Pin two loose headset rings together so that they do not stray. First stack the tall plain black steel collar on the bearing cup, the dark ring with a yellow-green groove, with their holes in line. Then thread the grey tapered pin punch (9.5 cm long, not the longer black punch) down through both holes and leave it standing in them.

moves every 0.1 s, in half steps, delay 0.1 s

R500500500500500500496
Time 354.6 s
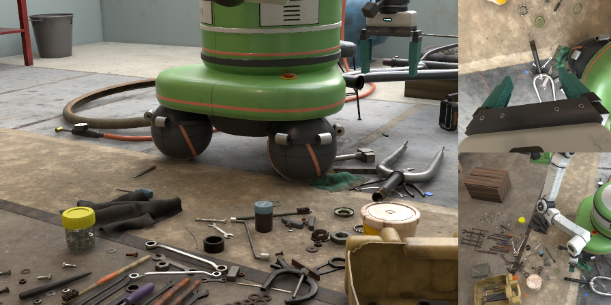C517 R588558582500600500416500554094e504504568

R489506493
R471514482500500500493
R449524468498502501500
R429534458498502501492e429524513
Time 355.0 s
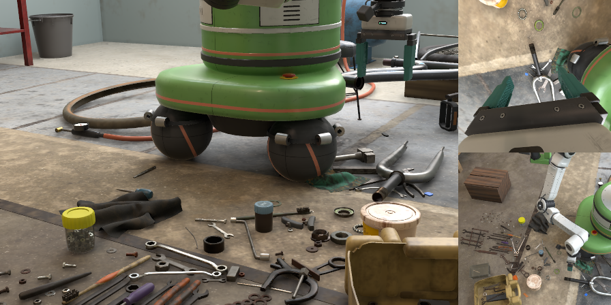C517 R584560580500600500416500554087e501505569

R418540451497504503500e421522516
R413542449497504503496e422518518
R411542447497504503500e421514516
R412542445495504504497e424506506
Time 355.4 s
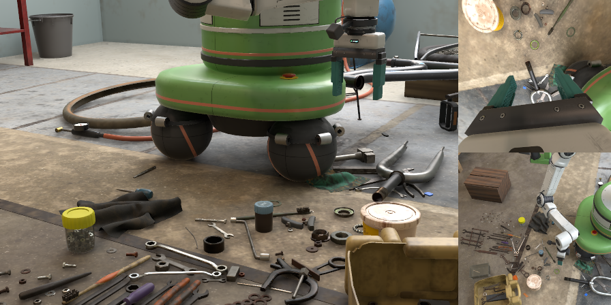C517 R567568569499600498417500556079e485510573

R413544447495504504500e427498495
R411544447497504505496e428490486
R410542446497504505500e429484483
R410542446497504503496e432482485
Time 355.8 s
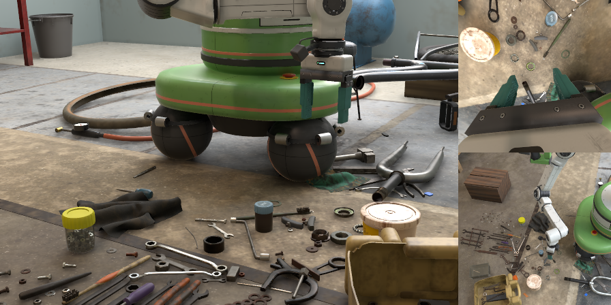C517 R548578558497600495419500559072e468510572

R411544447497504503500e436480485
R413544447497504503500e441480488
R413542447497504503500e446478490
R411542447497504503500e449480494
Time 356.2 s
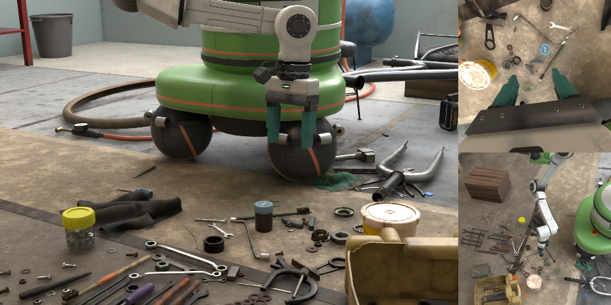C517 R529587546494600493421500561068e455506569

R413542447497504503500e454480494
R413542447495504504497e459482497
R412544445e465484497
R413546447496504501500e472486497
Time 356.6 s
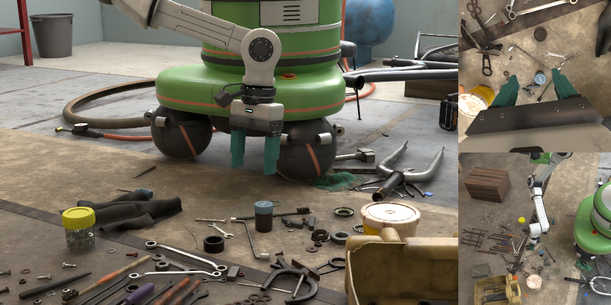C517 R511596535492599490422500563068e445502568

R421554452
R434566461
R454572471
R473570484
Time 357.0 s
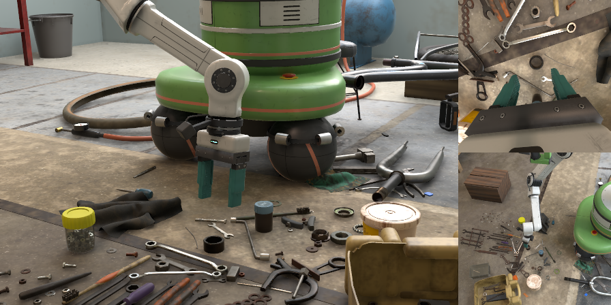C517 R495609525491599489423500564065e442500568

R489556493
R497538497e533522516
R499520498e520516516
R501508502
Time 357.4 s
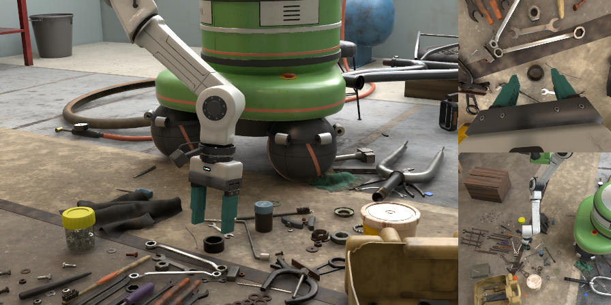C517 R493620524491599489423500564065e449504570

hold
hold
hold
R503516503500500500497
R504532505500500500488
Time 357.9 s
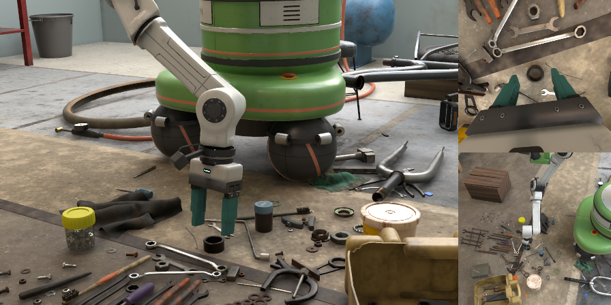C517 R493621524491599489423500564065e451506572

R504536505
R503528501
R503516501
R500504500
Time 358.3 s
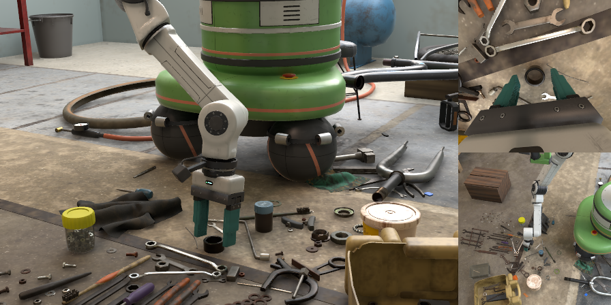C517 R493627525491599489423500564059e457508572

hold
R500498500500500500460
R500500500500500500460
R500500500500500500460
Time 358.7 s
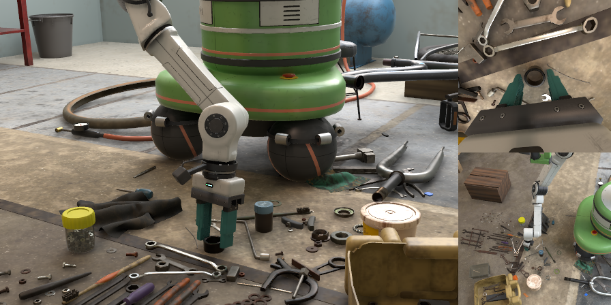C517 R493628525491599489423500564045e457508572

R500500500500500500490
R500500500500500500490
R500500500500500500490
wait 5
R500476500
R503450501500498500500e453484497
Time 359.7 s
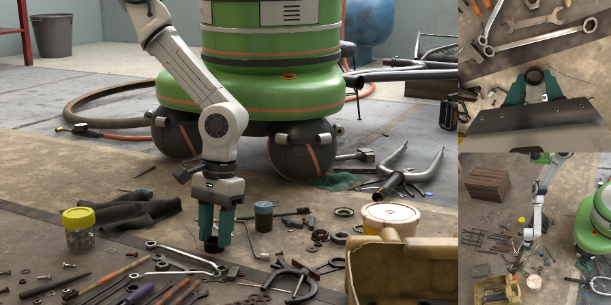C517 R493628525491599489423500564039e457508572

R505424503500492500500e436474490
R516410510501482502500e432470487
R540418525501468502500e454474482
R568438541502456499500e484480476
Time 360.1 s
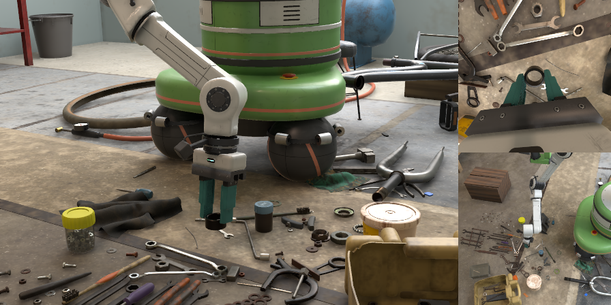C517 R495613526492599488419500559039e445503571

R588466551502450499500e517492475
R596488554500448500500e539504477
R599498558500448500500e552510479
R599498556500448500500e559510480
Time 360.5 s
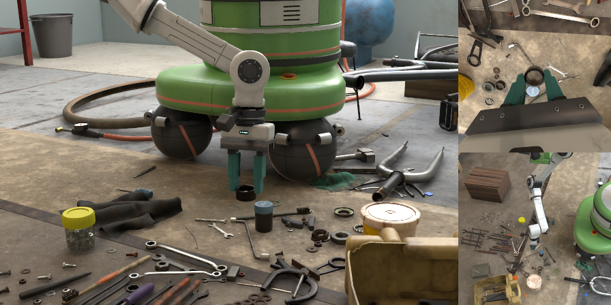C517 R512605535496599487404500528039e446501566

R599498556500450500500e564508483
R599500556500450500500e569508486
R599500558499450498500e571508487
R599500556499450498500
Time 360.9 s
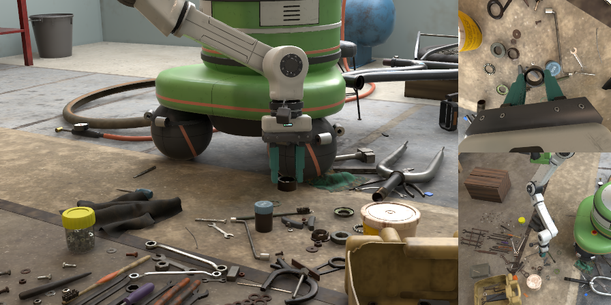C517 R533605547501599486400499491039e460503563

R599500556502454499500
R594502555502462499500e582508505
R583516546499476498500e579510516
R564530535e571512529
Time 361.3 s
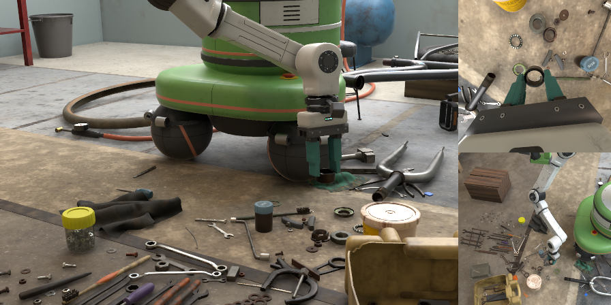C517 R556606561506599488410500456039e481506563

R537538522
R513536508
R502524499
R499510498
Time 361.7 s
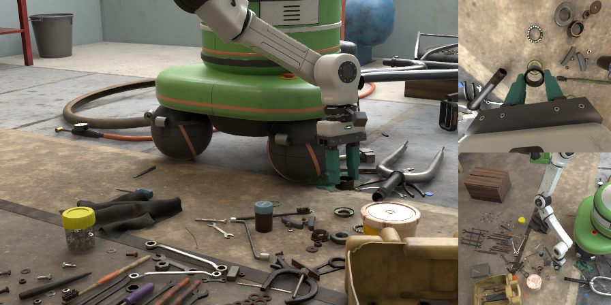C517 R563613565506599488411500455039e489507568

hold
R500500500
hold
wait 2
R499516498
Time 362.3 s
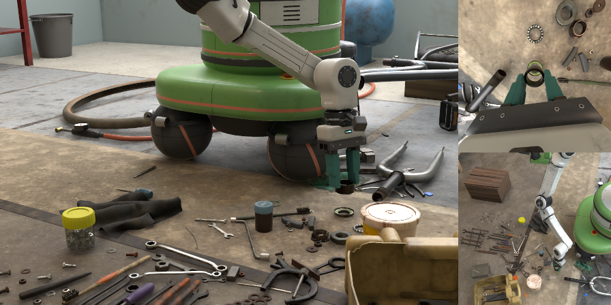C517 R563614564507599488411500455039e489508569

R499532498
R502540499
R502538499
R502532499500500500500
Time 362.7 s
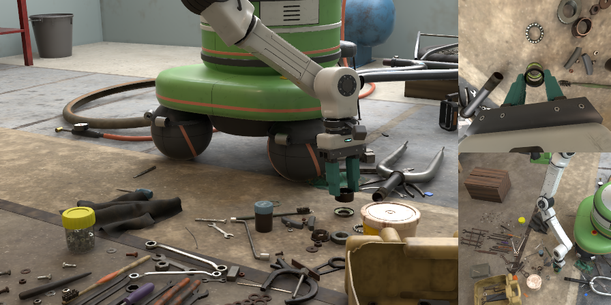C517 R563620564506599488411500455039e493508572

R500524500
R499518498
R499512498500500500515
R500506500
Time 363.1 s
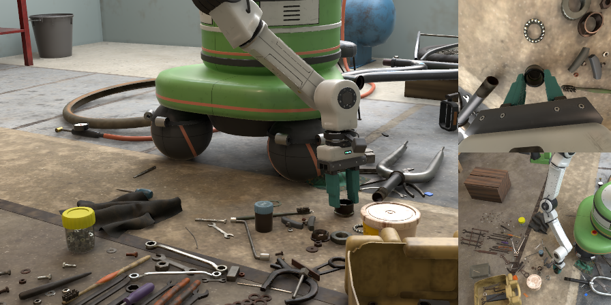C517 R563626564506599488411500455039e498509575

hold
R500500500
hold
hold
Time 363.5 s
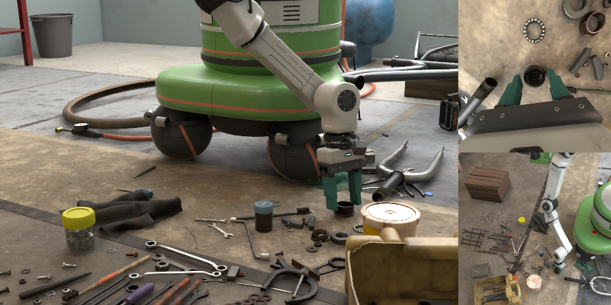C517 R563627564506599488411500455054e499509576

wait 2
R499478498506508500500e480496477
R494454496516518499500e456494462
R483444487526532496500e436494460
R472448484536542494500
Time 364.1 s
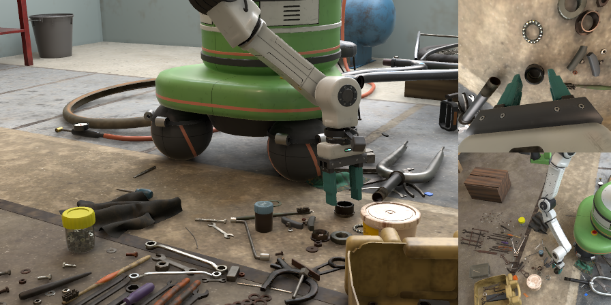C517 R563622563506600493408503461054e494508572

R454454477540544495500
R439458476540546495500
R419464478540546495500e405494492
R406470483540544495500e400490497
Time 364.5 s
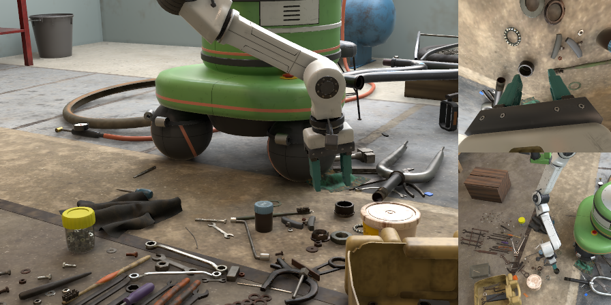C517 R554612559512598517401513493054e477508567

R395476489537538496500e399490506
R392480498533534498500e401488514
R389484507528530497500e404484521
R387488514527528497496e410482526
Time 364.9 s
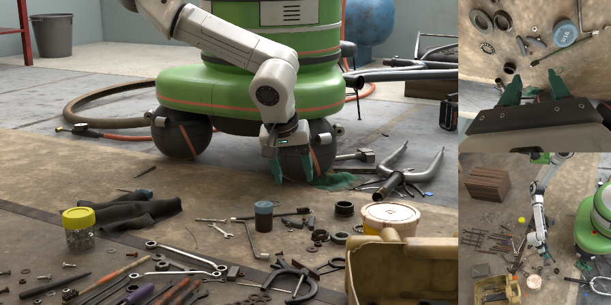C517 R533606557523590536404514526054e456506568

R387492523522524497500e415480528
R389496528520520497494
R392498536518518498500
R394498542516516499497
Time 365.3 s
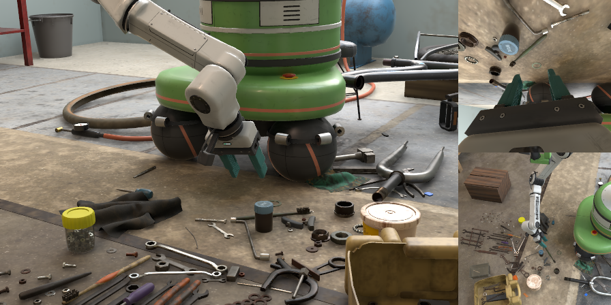C517 R509605561533583545411511545049e437501575

R398500549515514499500
R399502552513514500500e442474540
R403504557510512499500e446474541
R405506563510510499496
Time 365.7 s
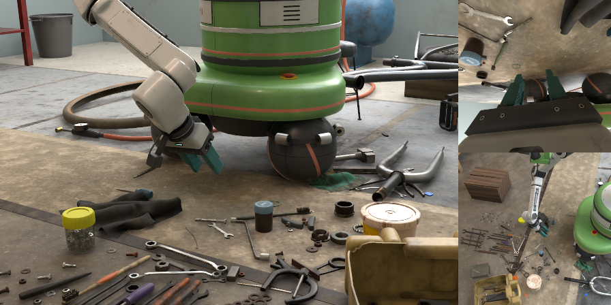C517 R487605571539578549417506556046e423496584

R411506569510508499500e463488565
R415506575508508499500e478504600
R420508582506508500500e502520632
R425512586506506500496e525526637
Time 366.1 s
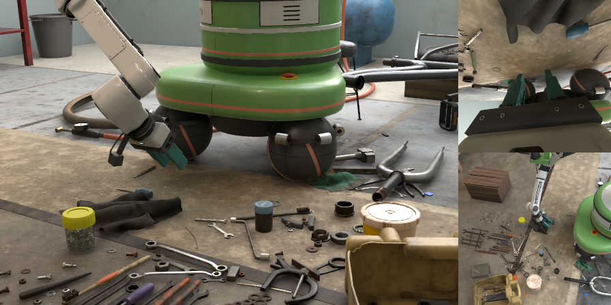C517 R468606585543574551421504562042e415494599

R435512589506504500500e545530628
R442514591506504500500e559528615
R452516592e574528602
R459516594503502501500e582526589
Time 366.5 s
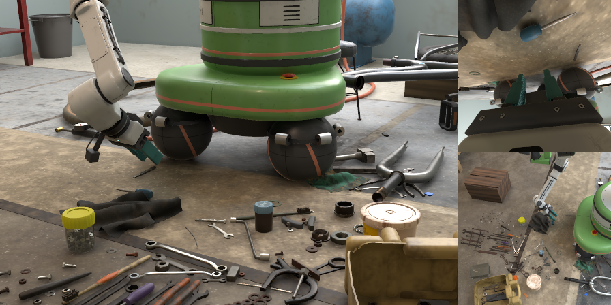C517 R453609604546572552424502565038e423499627

R470518594503502501500e594528572
R480520593503500501497e602530554
R489524588503500501497e597530533
R497530579503500501497e580526513
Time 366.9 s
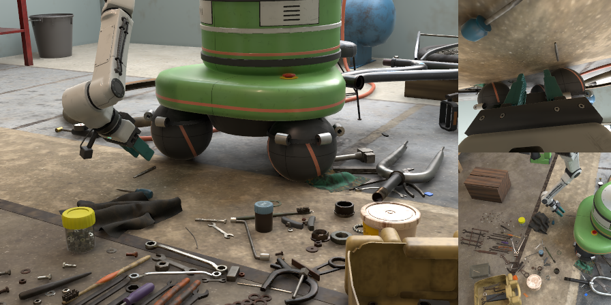C517 R447613627548571552426501567038e447506645

R496534565501498502497e551520496
R487532536501498502500e518514477
R481526513e496510470
R485514501
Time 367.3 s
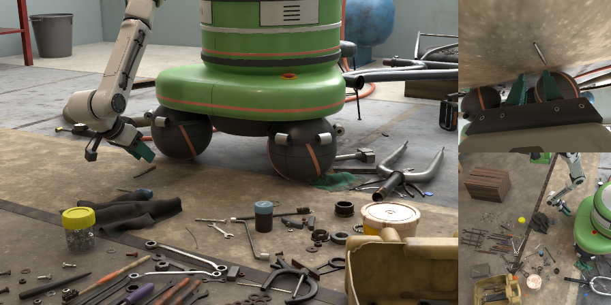C517 R445619638547571553426500567035e453509643

R494504500
hold
hold
R491514505500498500500e504508480
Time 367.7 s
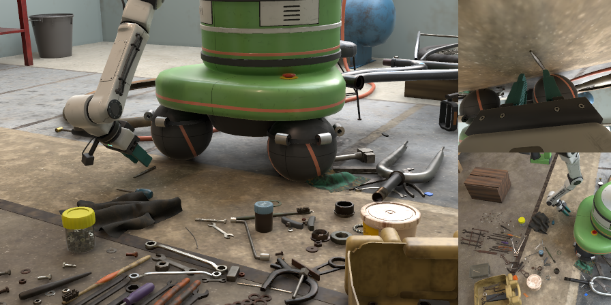C517 R444621638547571553425500567035e452510641

R484526509500498500497e507516458
R487532506500498500500e509518444
R495530504e507516445
R498524501e500510456
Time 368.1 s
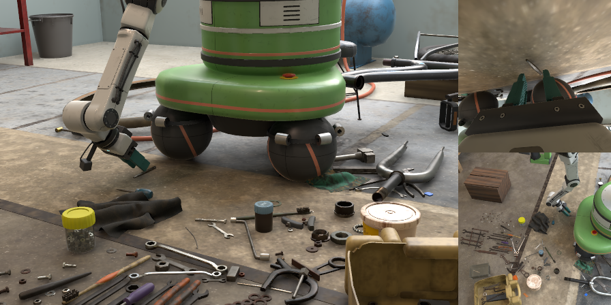C517 R441626639547570553425500566035e454513630

R500518500500498500495
hold
hold
R499502498499500503471
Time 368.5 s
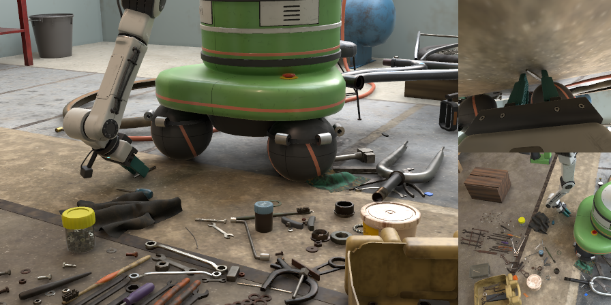C517 R441629640547570554424500565029e453514626

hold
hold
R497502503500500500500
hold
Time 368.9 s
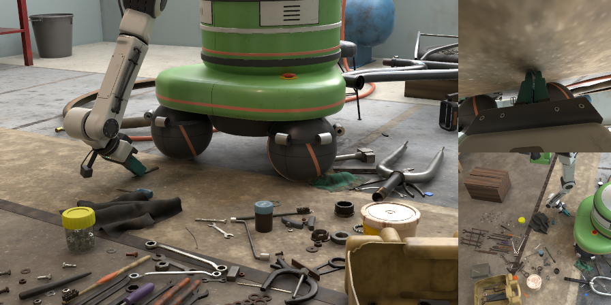C517 R441629639546571554424500565007e453514626

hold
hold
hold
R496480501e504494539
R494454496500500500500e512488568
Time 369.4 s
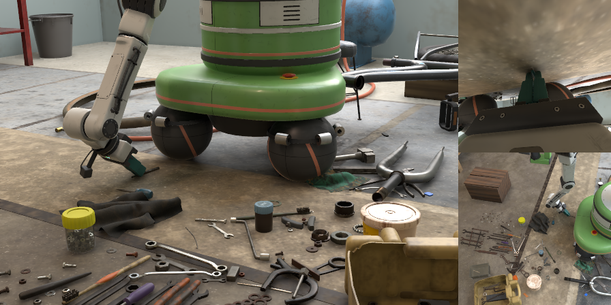C517 R441629639546571554424500565006e453514626

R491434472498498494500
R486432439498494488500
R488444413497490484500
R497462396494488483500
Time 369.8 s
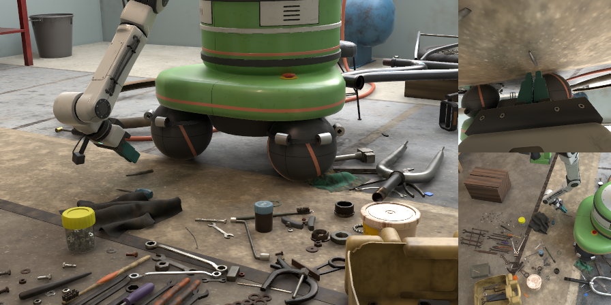C517 R439616631548569554422505563005e454512637

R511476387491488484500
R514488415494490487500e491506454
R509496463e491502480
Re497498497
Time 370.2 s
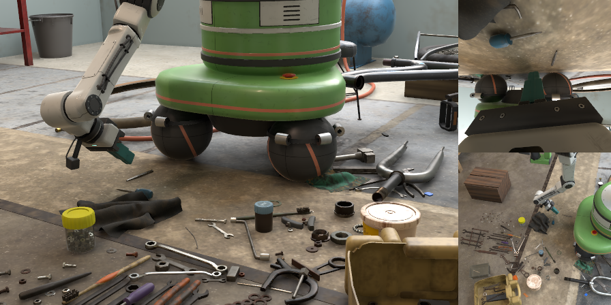C517 R440612611550567555419515556000e452514626

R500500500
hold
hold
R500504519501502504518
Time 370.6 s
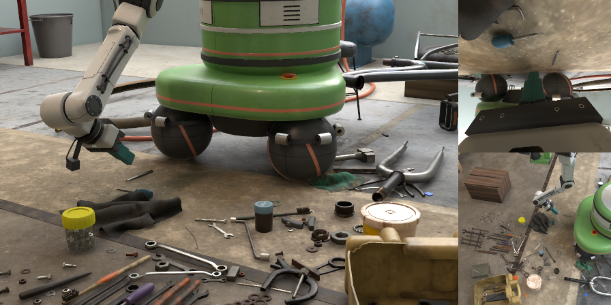C517 R440612611551567555419515556000e451513626

R501510540503504508532
R501520561504508511500
R501526571507512515500
R500530570507512515500
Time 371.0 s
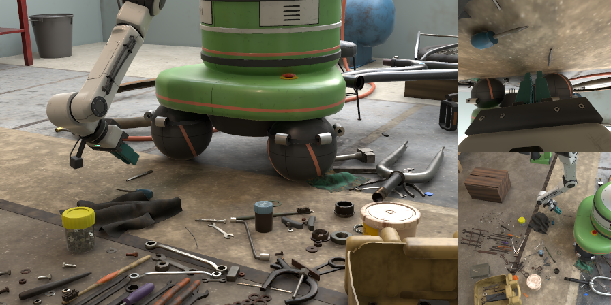C517 R440615621549569554421509560016e452513630

R501530561505510515500
R499526547503506509500
R498520532
R501512516
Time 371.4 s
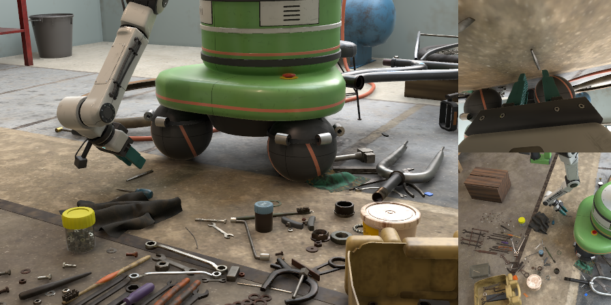C517 R440621633546571554424500565032e454512635

R501504508
hold
hold
hold
R498518501501502502497
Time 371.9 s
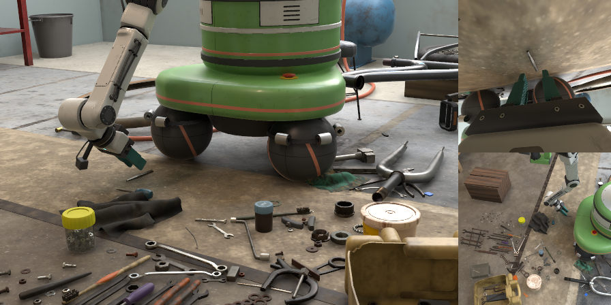C517 R440622634546571554424500565032e454512634

R498534501501502502495
R500532500
R500522500
R500512500
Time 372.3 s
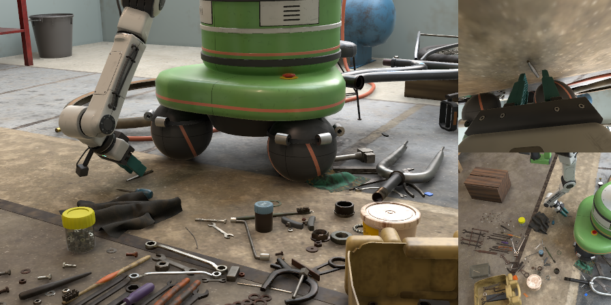C517 R440627634546571554425500566027e452514627

hold
hold
R498500501500500500473
hold
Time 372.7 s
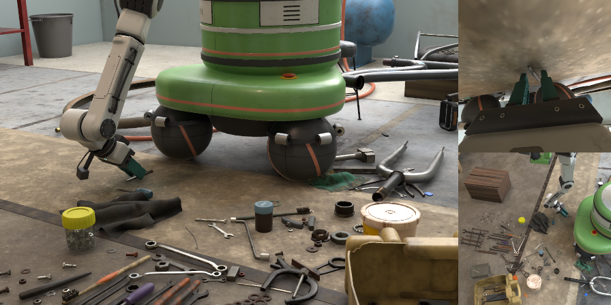C517 R440629634546571553425500566023e451514624

hold
hold
hold
hold
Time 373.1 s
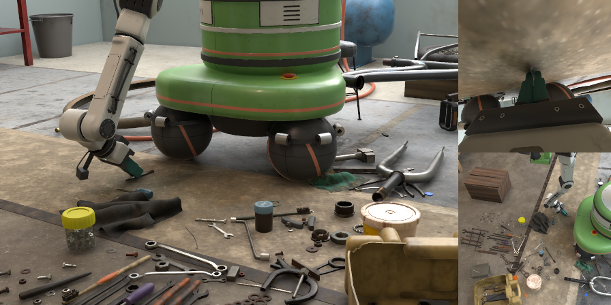C517 R440629634546571553425500566006e451514624

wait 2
R499478498e506494538
R501452491e514490567
R504438467501498497500e514490556
R507438439503498495500
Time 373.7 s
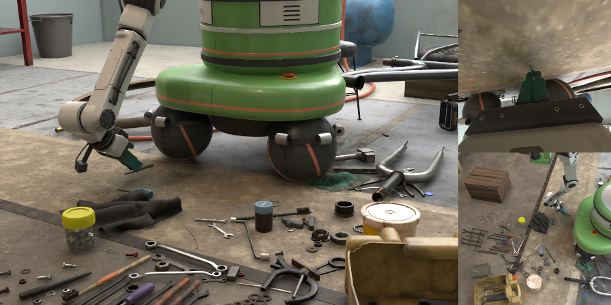C517 R440622633546571553425500566006e453513632

R510452415504498494500
R517472399504496494500
R527486390500494494500
R534494392497492492500e506514429
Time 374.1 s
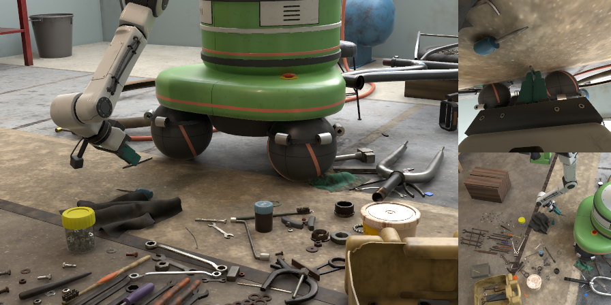C517 R444614611547568556422502563006e455514626

R539498396496490493500e508512430
R549500399494490494500e516510434
R556498403491488492500
R562498408489486491500
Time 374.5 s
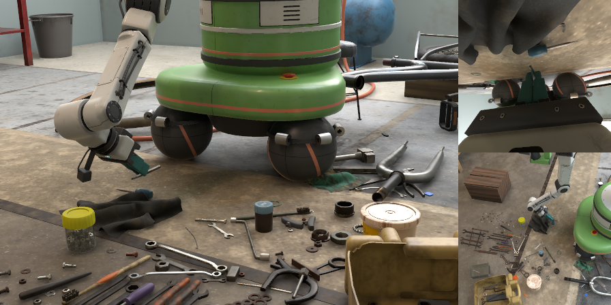C517 R452613592547568557419507558006e456516615

R568498412484486490500
R573496417482484491500
R579494421482482489500
R585494425479480488500
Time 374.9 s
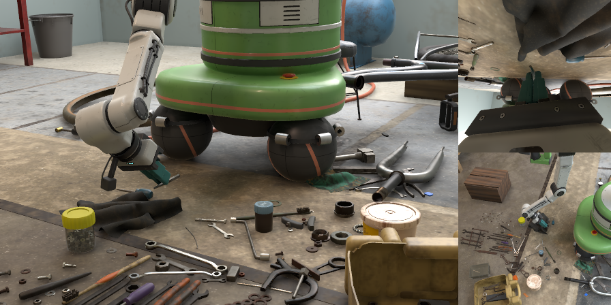C517 R467613574545571555413519546006e461517605

R587492433477478487500e513500483
R591488438474476485500e515500487
R595488443472474484500e520502489
R599486448469474483500e523502492
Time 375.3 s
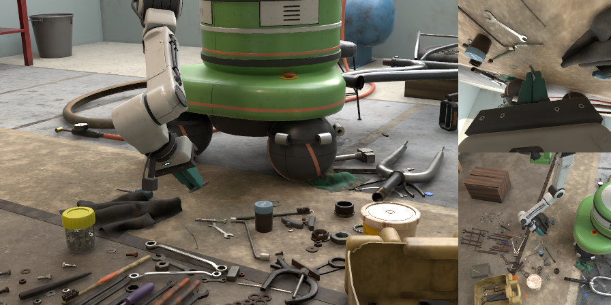C517 R486611560543575550410534526006e464517601

R603484453469472483500e527504497
R603482460466468482500e530504501
R606482469461464479500e528504508
R608480475459462478500e518500509
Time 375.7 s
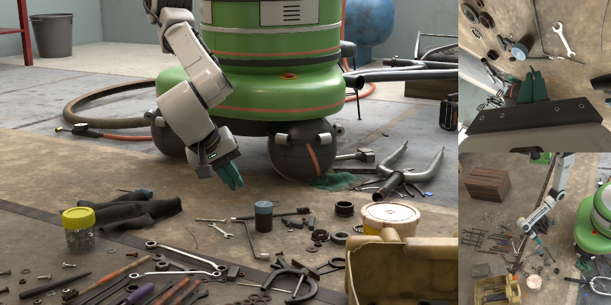C517 R508607551543581541413549496006e470518600

R605480480459462478500e499500504
R602482489458460476500e486500503
R594484498458460474500e480500503
R589484506458458476500
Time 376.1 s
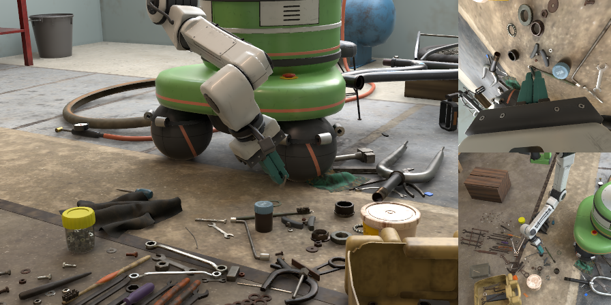C517 R530603547546584529429555456006e471518601

R580486511456458477500
R575488515458458476500
R566492520458458476500
R561496524458458476500
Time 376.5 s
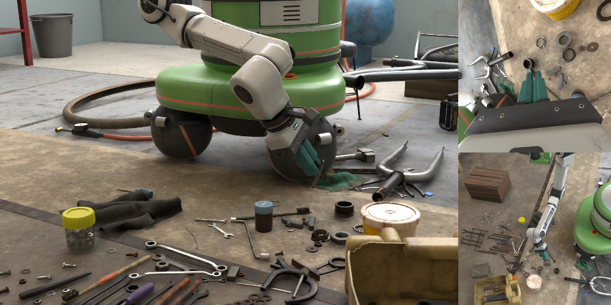C517 R547601550554582519458545422006e467518601

R554500529458458476500
R548504530458458476500
R539510535458458476500e489498497
R529518537461460477500
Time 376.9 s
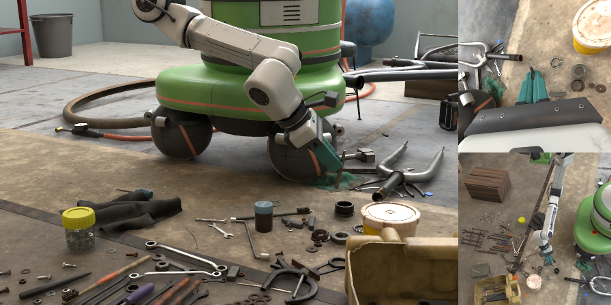C517 R559601556563577512492522403006e464517599

R517524532468466481500
R508526525477476487500
R501518515489488493500
R500508506
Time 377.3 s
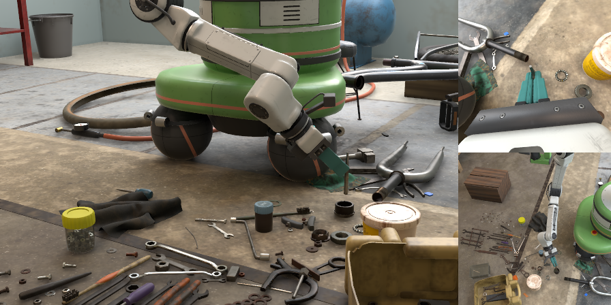C517 R562606563570571511515501401006e463517598

hold
R500500500
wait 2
R500514500
R500530500498498501500
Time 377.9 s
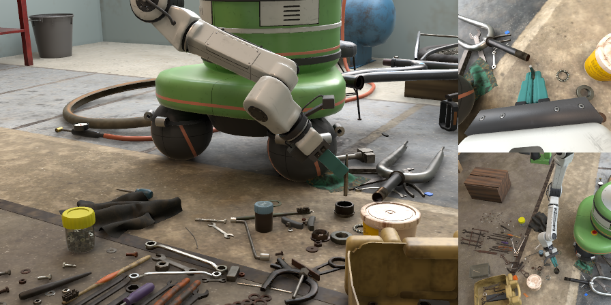C517 R562607563570571511516501401006e464517598

R501538502
R501538502
R500534500
R498526501
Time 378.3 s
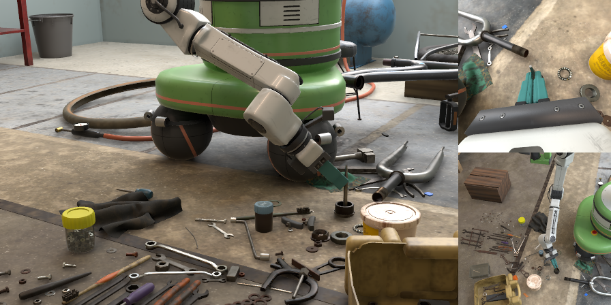C517 R562614563570571512517500401006e470518599

R499518503
R500514500
hold
hold
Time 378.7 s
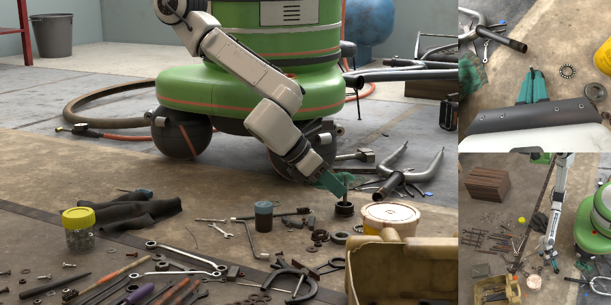C517 R562618563570571512516500401006e477518601

hold
R500500500500500500500
hold
hold
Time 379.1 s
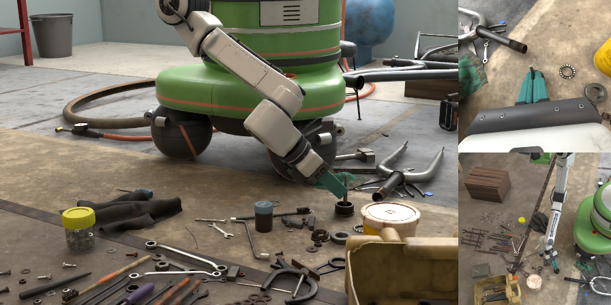C517 R562618563570570512517500401006e477518601

hold
hold
hold
hold
hold
R500500500500500500522
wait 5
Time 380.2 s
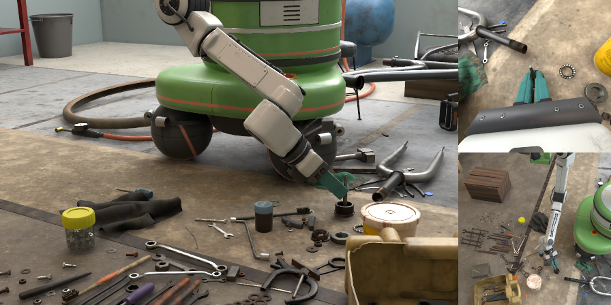C517 R562618563570570512517500401014e477518601

hold
hold
R497496497
R484484495
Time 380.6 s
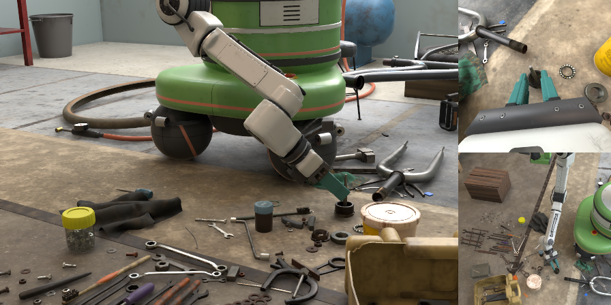C517 R562618563570570512517500401028e477518601

R468470494499502503510
R458448495
R459430497500500500521
R466426499501498497500
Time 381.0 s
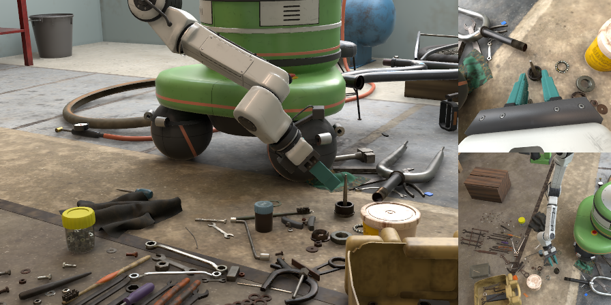C517 R554608562569572511516499401039e457515595

R477432499501498497521
R487446498
R491462497e475494506
R497480499e490498508
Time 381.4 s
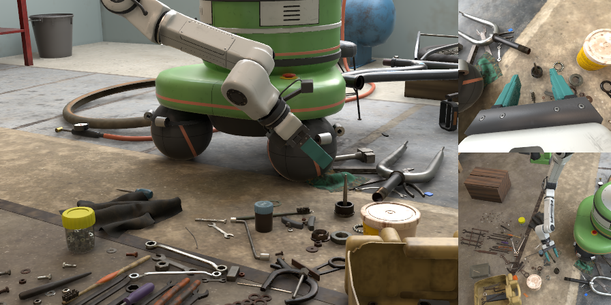C517 R550597562570571511516500401060e448512595

hold
R500498500500500500500
hold
hold
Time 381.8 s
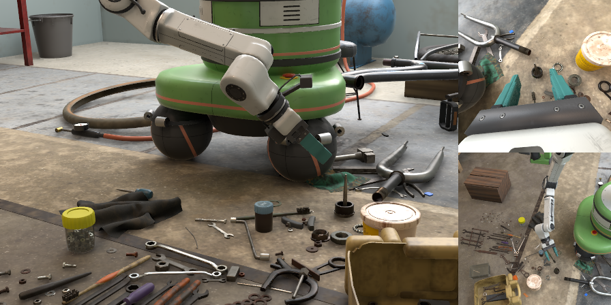C517 R550596562570571511516500401060e446512596

hold
hold
hold
hold
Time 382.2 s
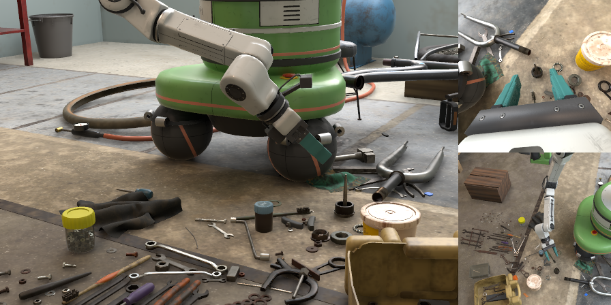C517 R550596562570571511516500401060e446512596

hold
hold
hold
hold
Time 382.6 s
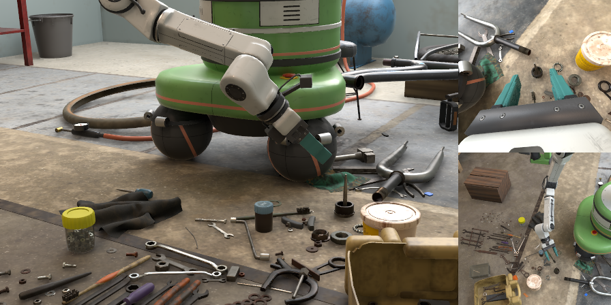C517 R550596562570571511516500401060e446512596

done
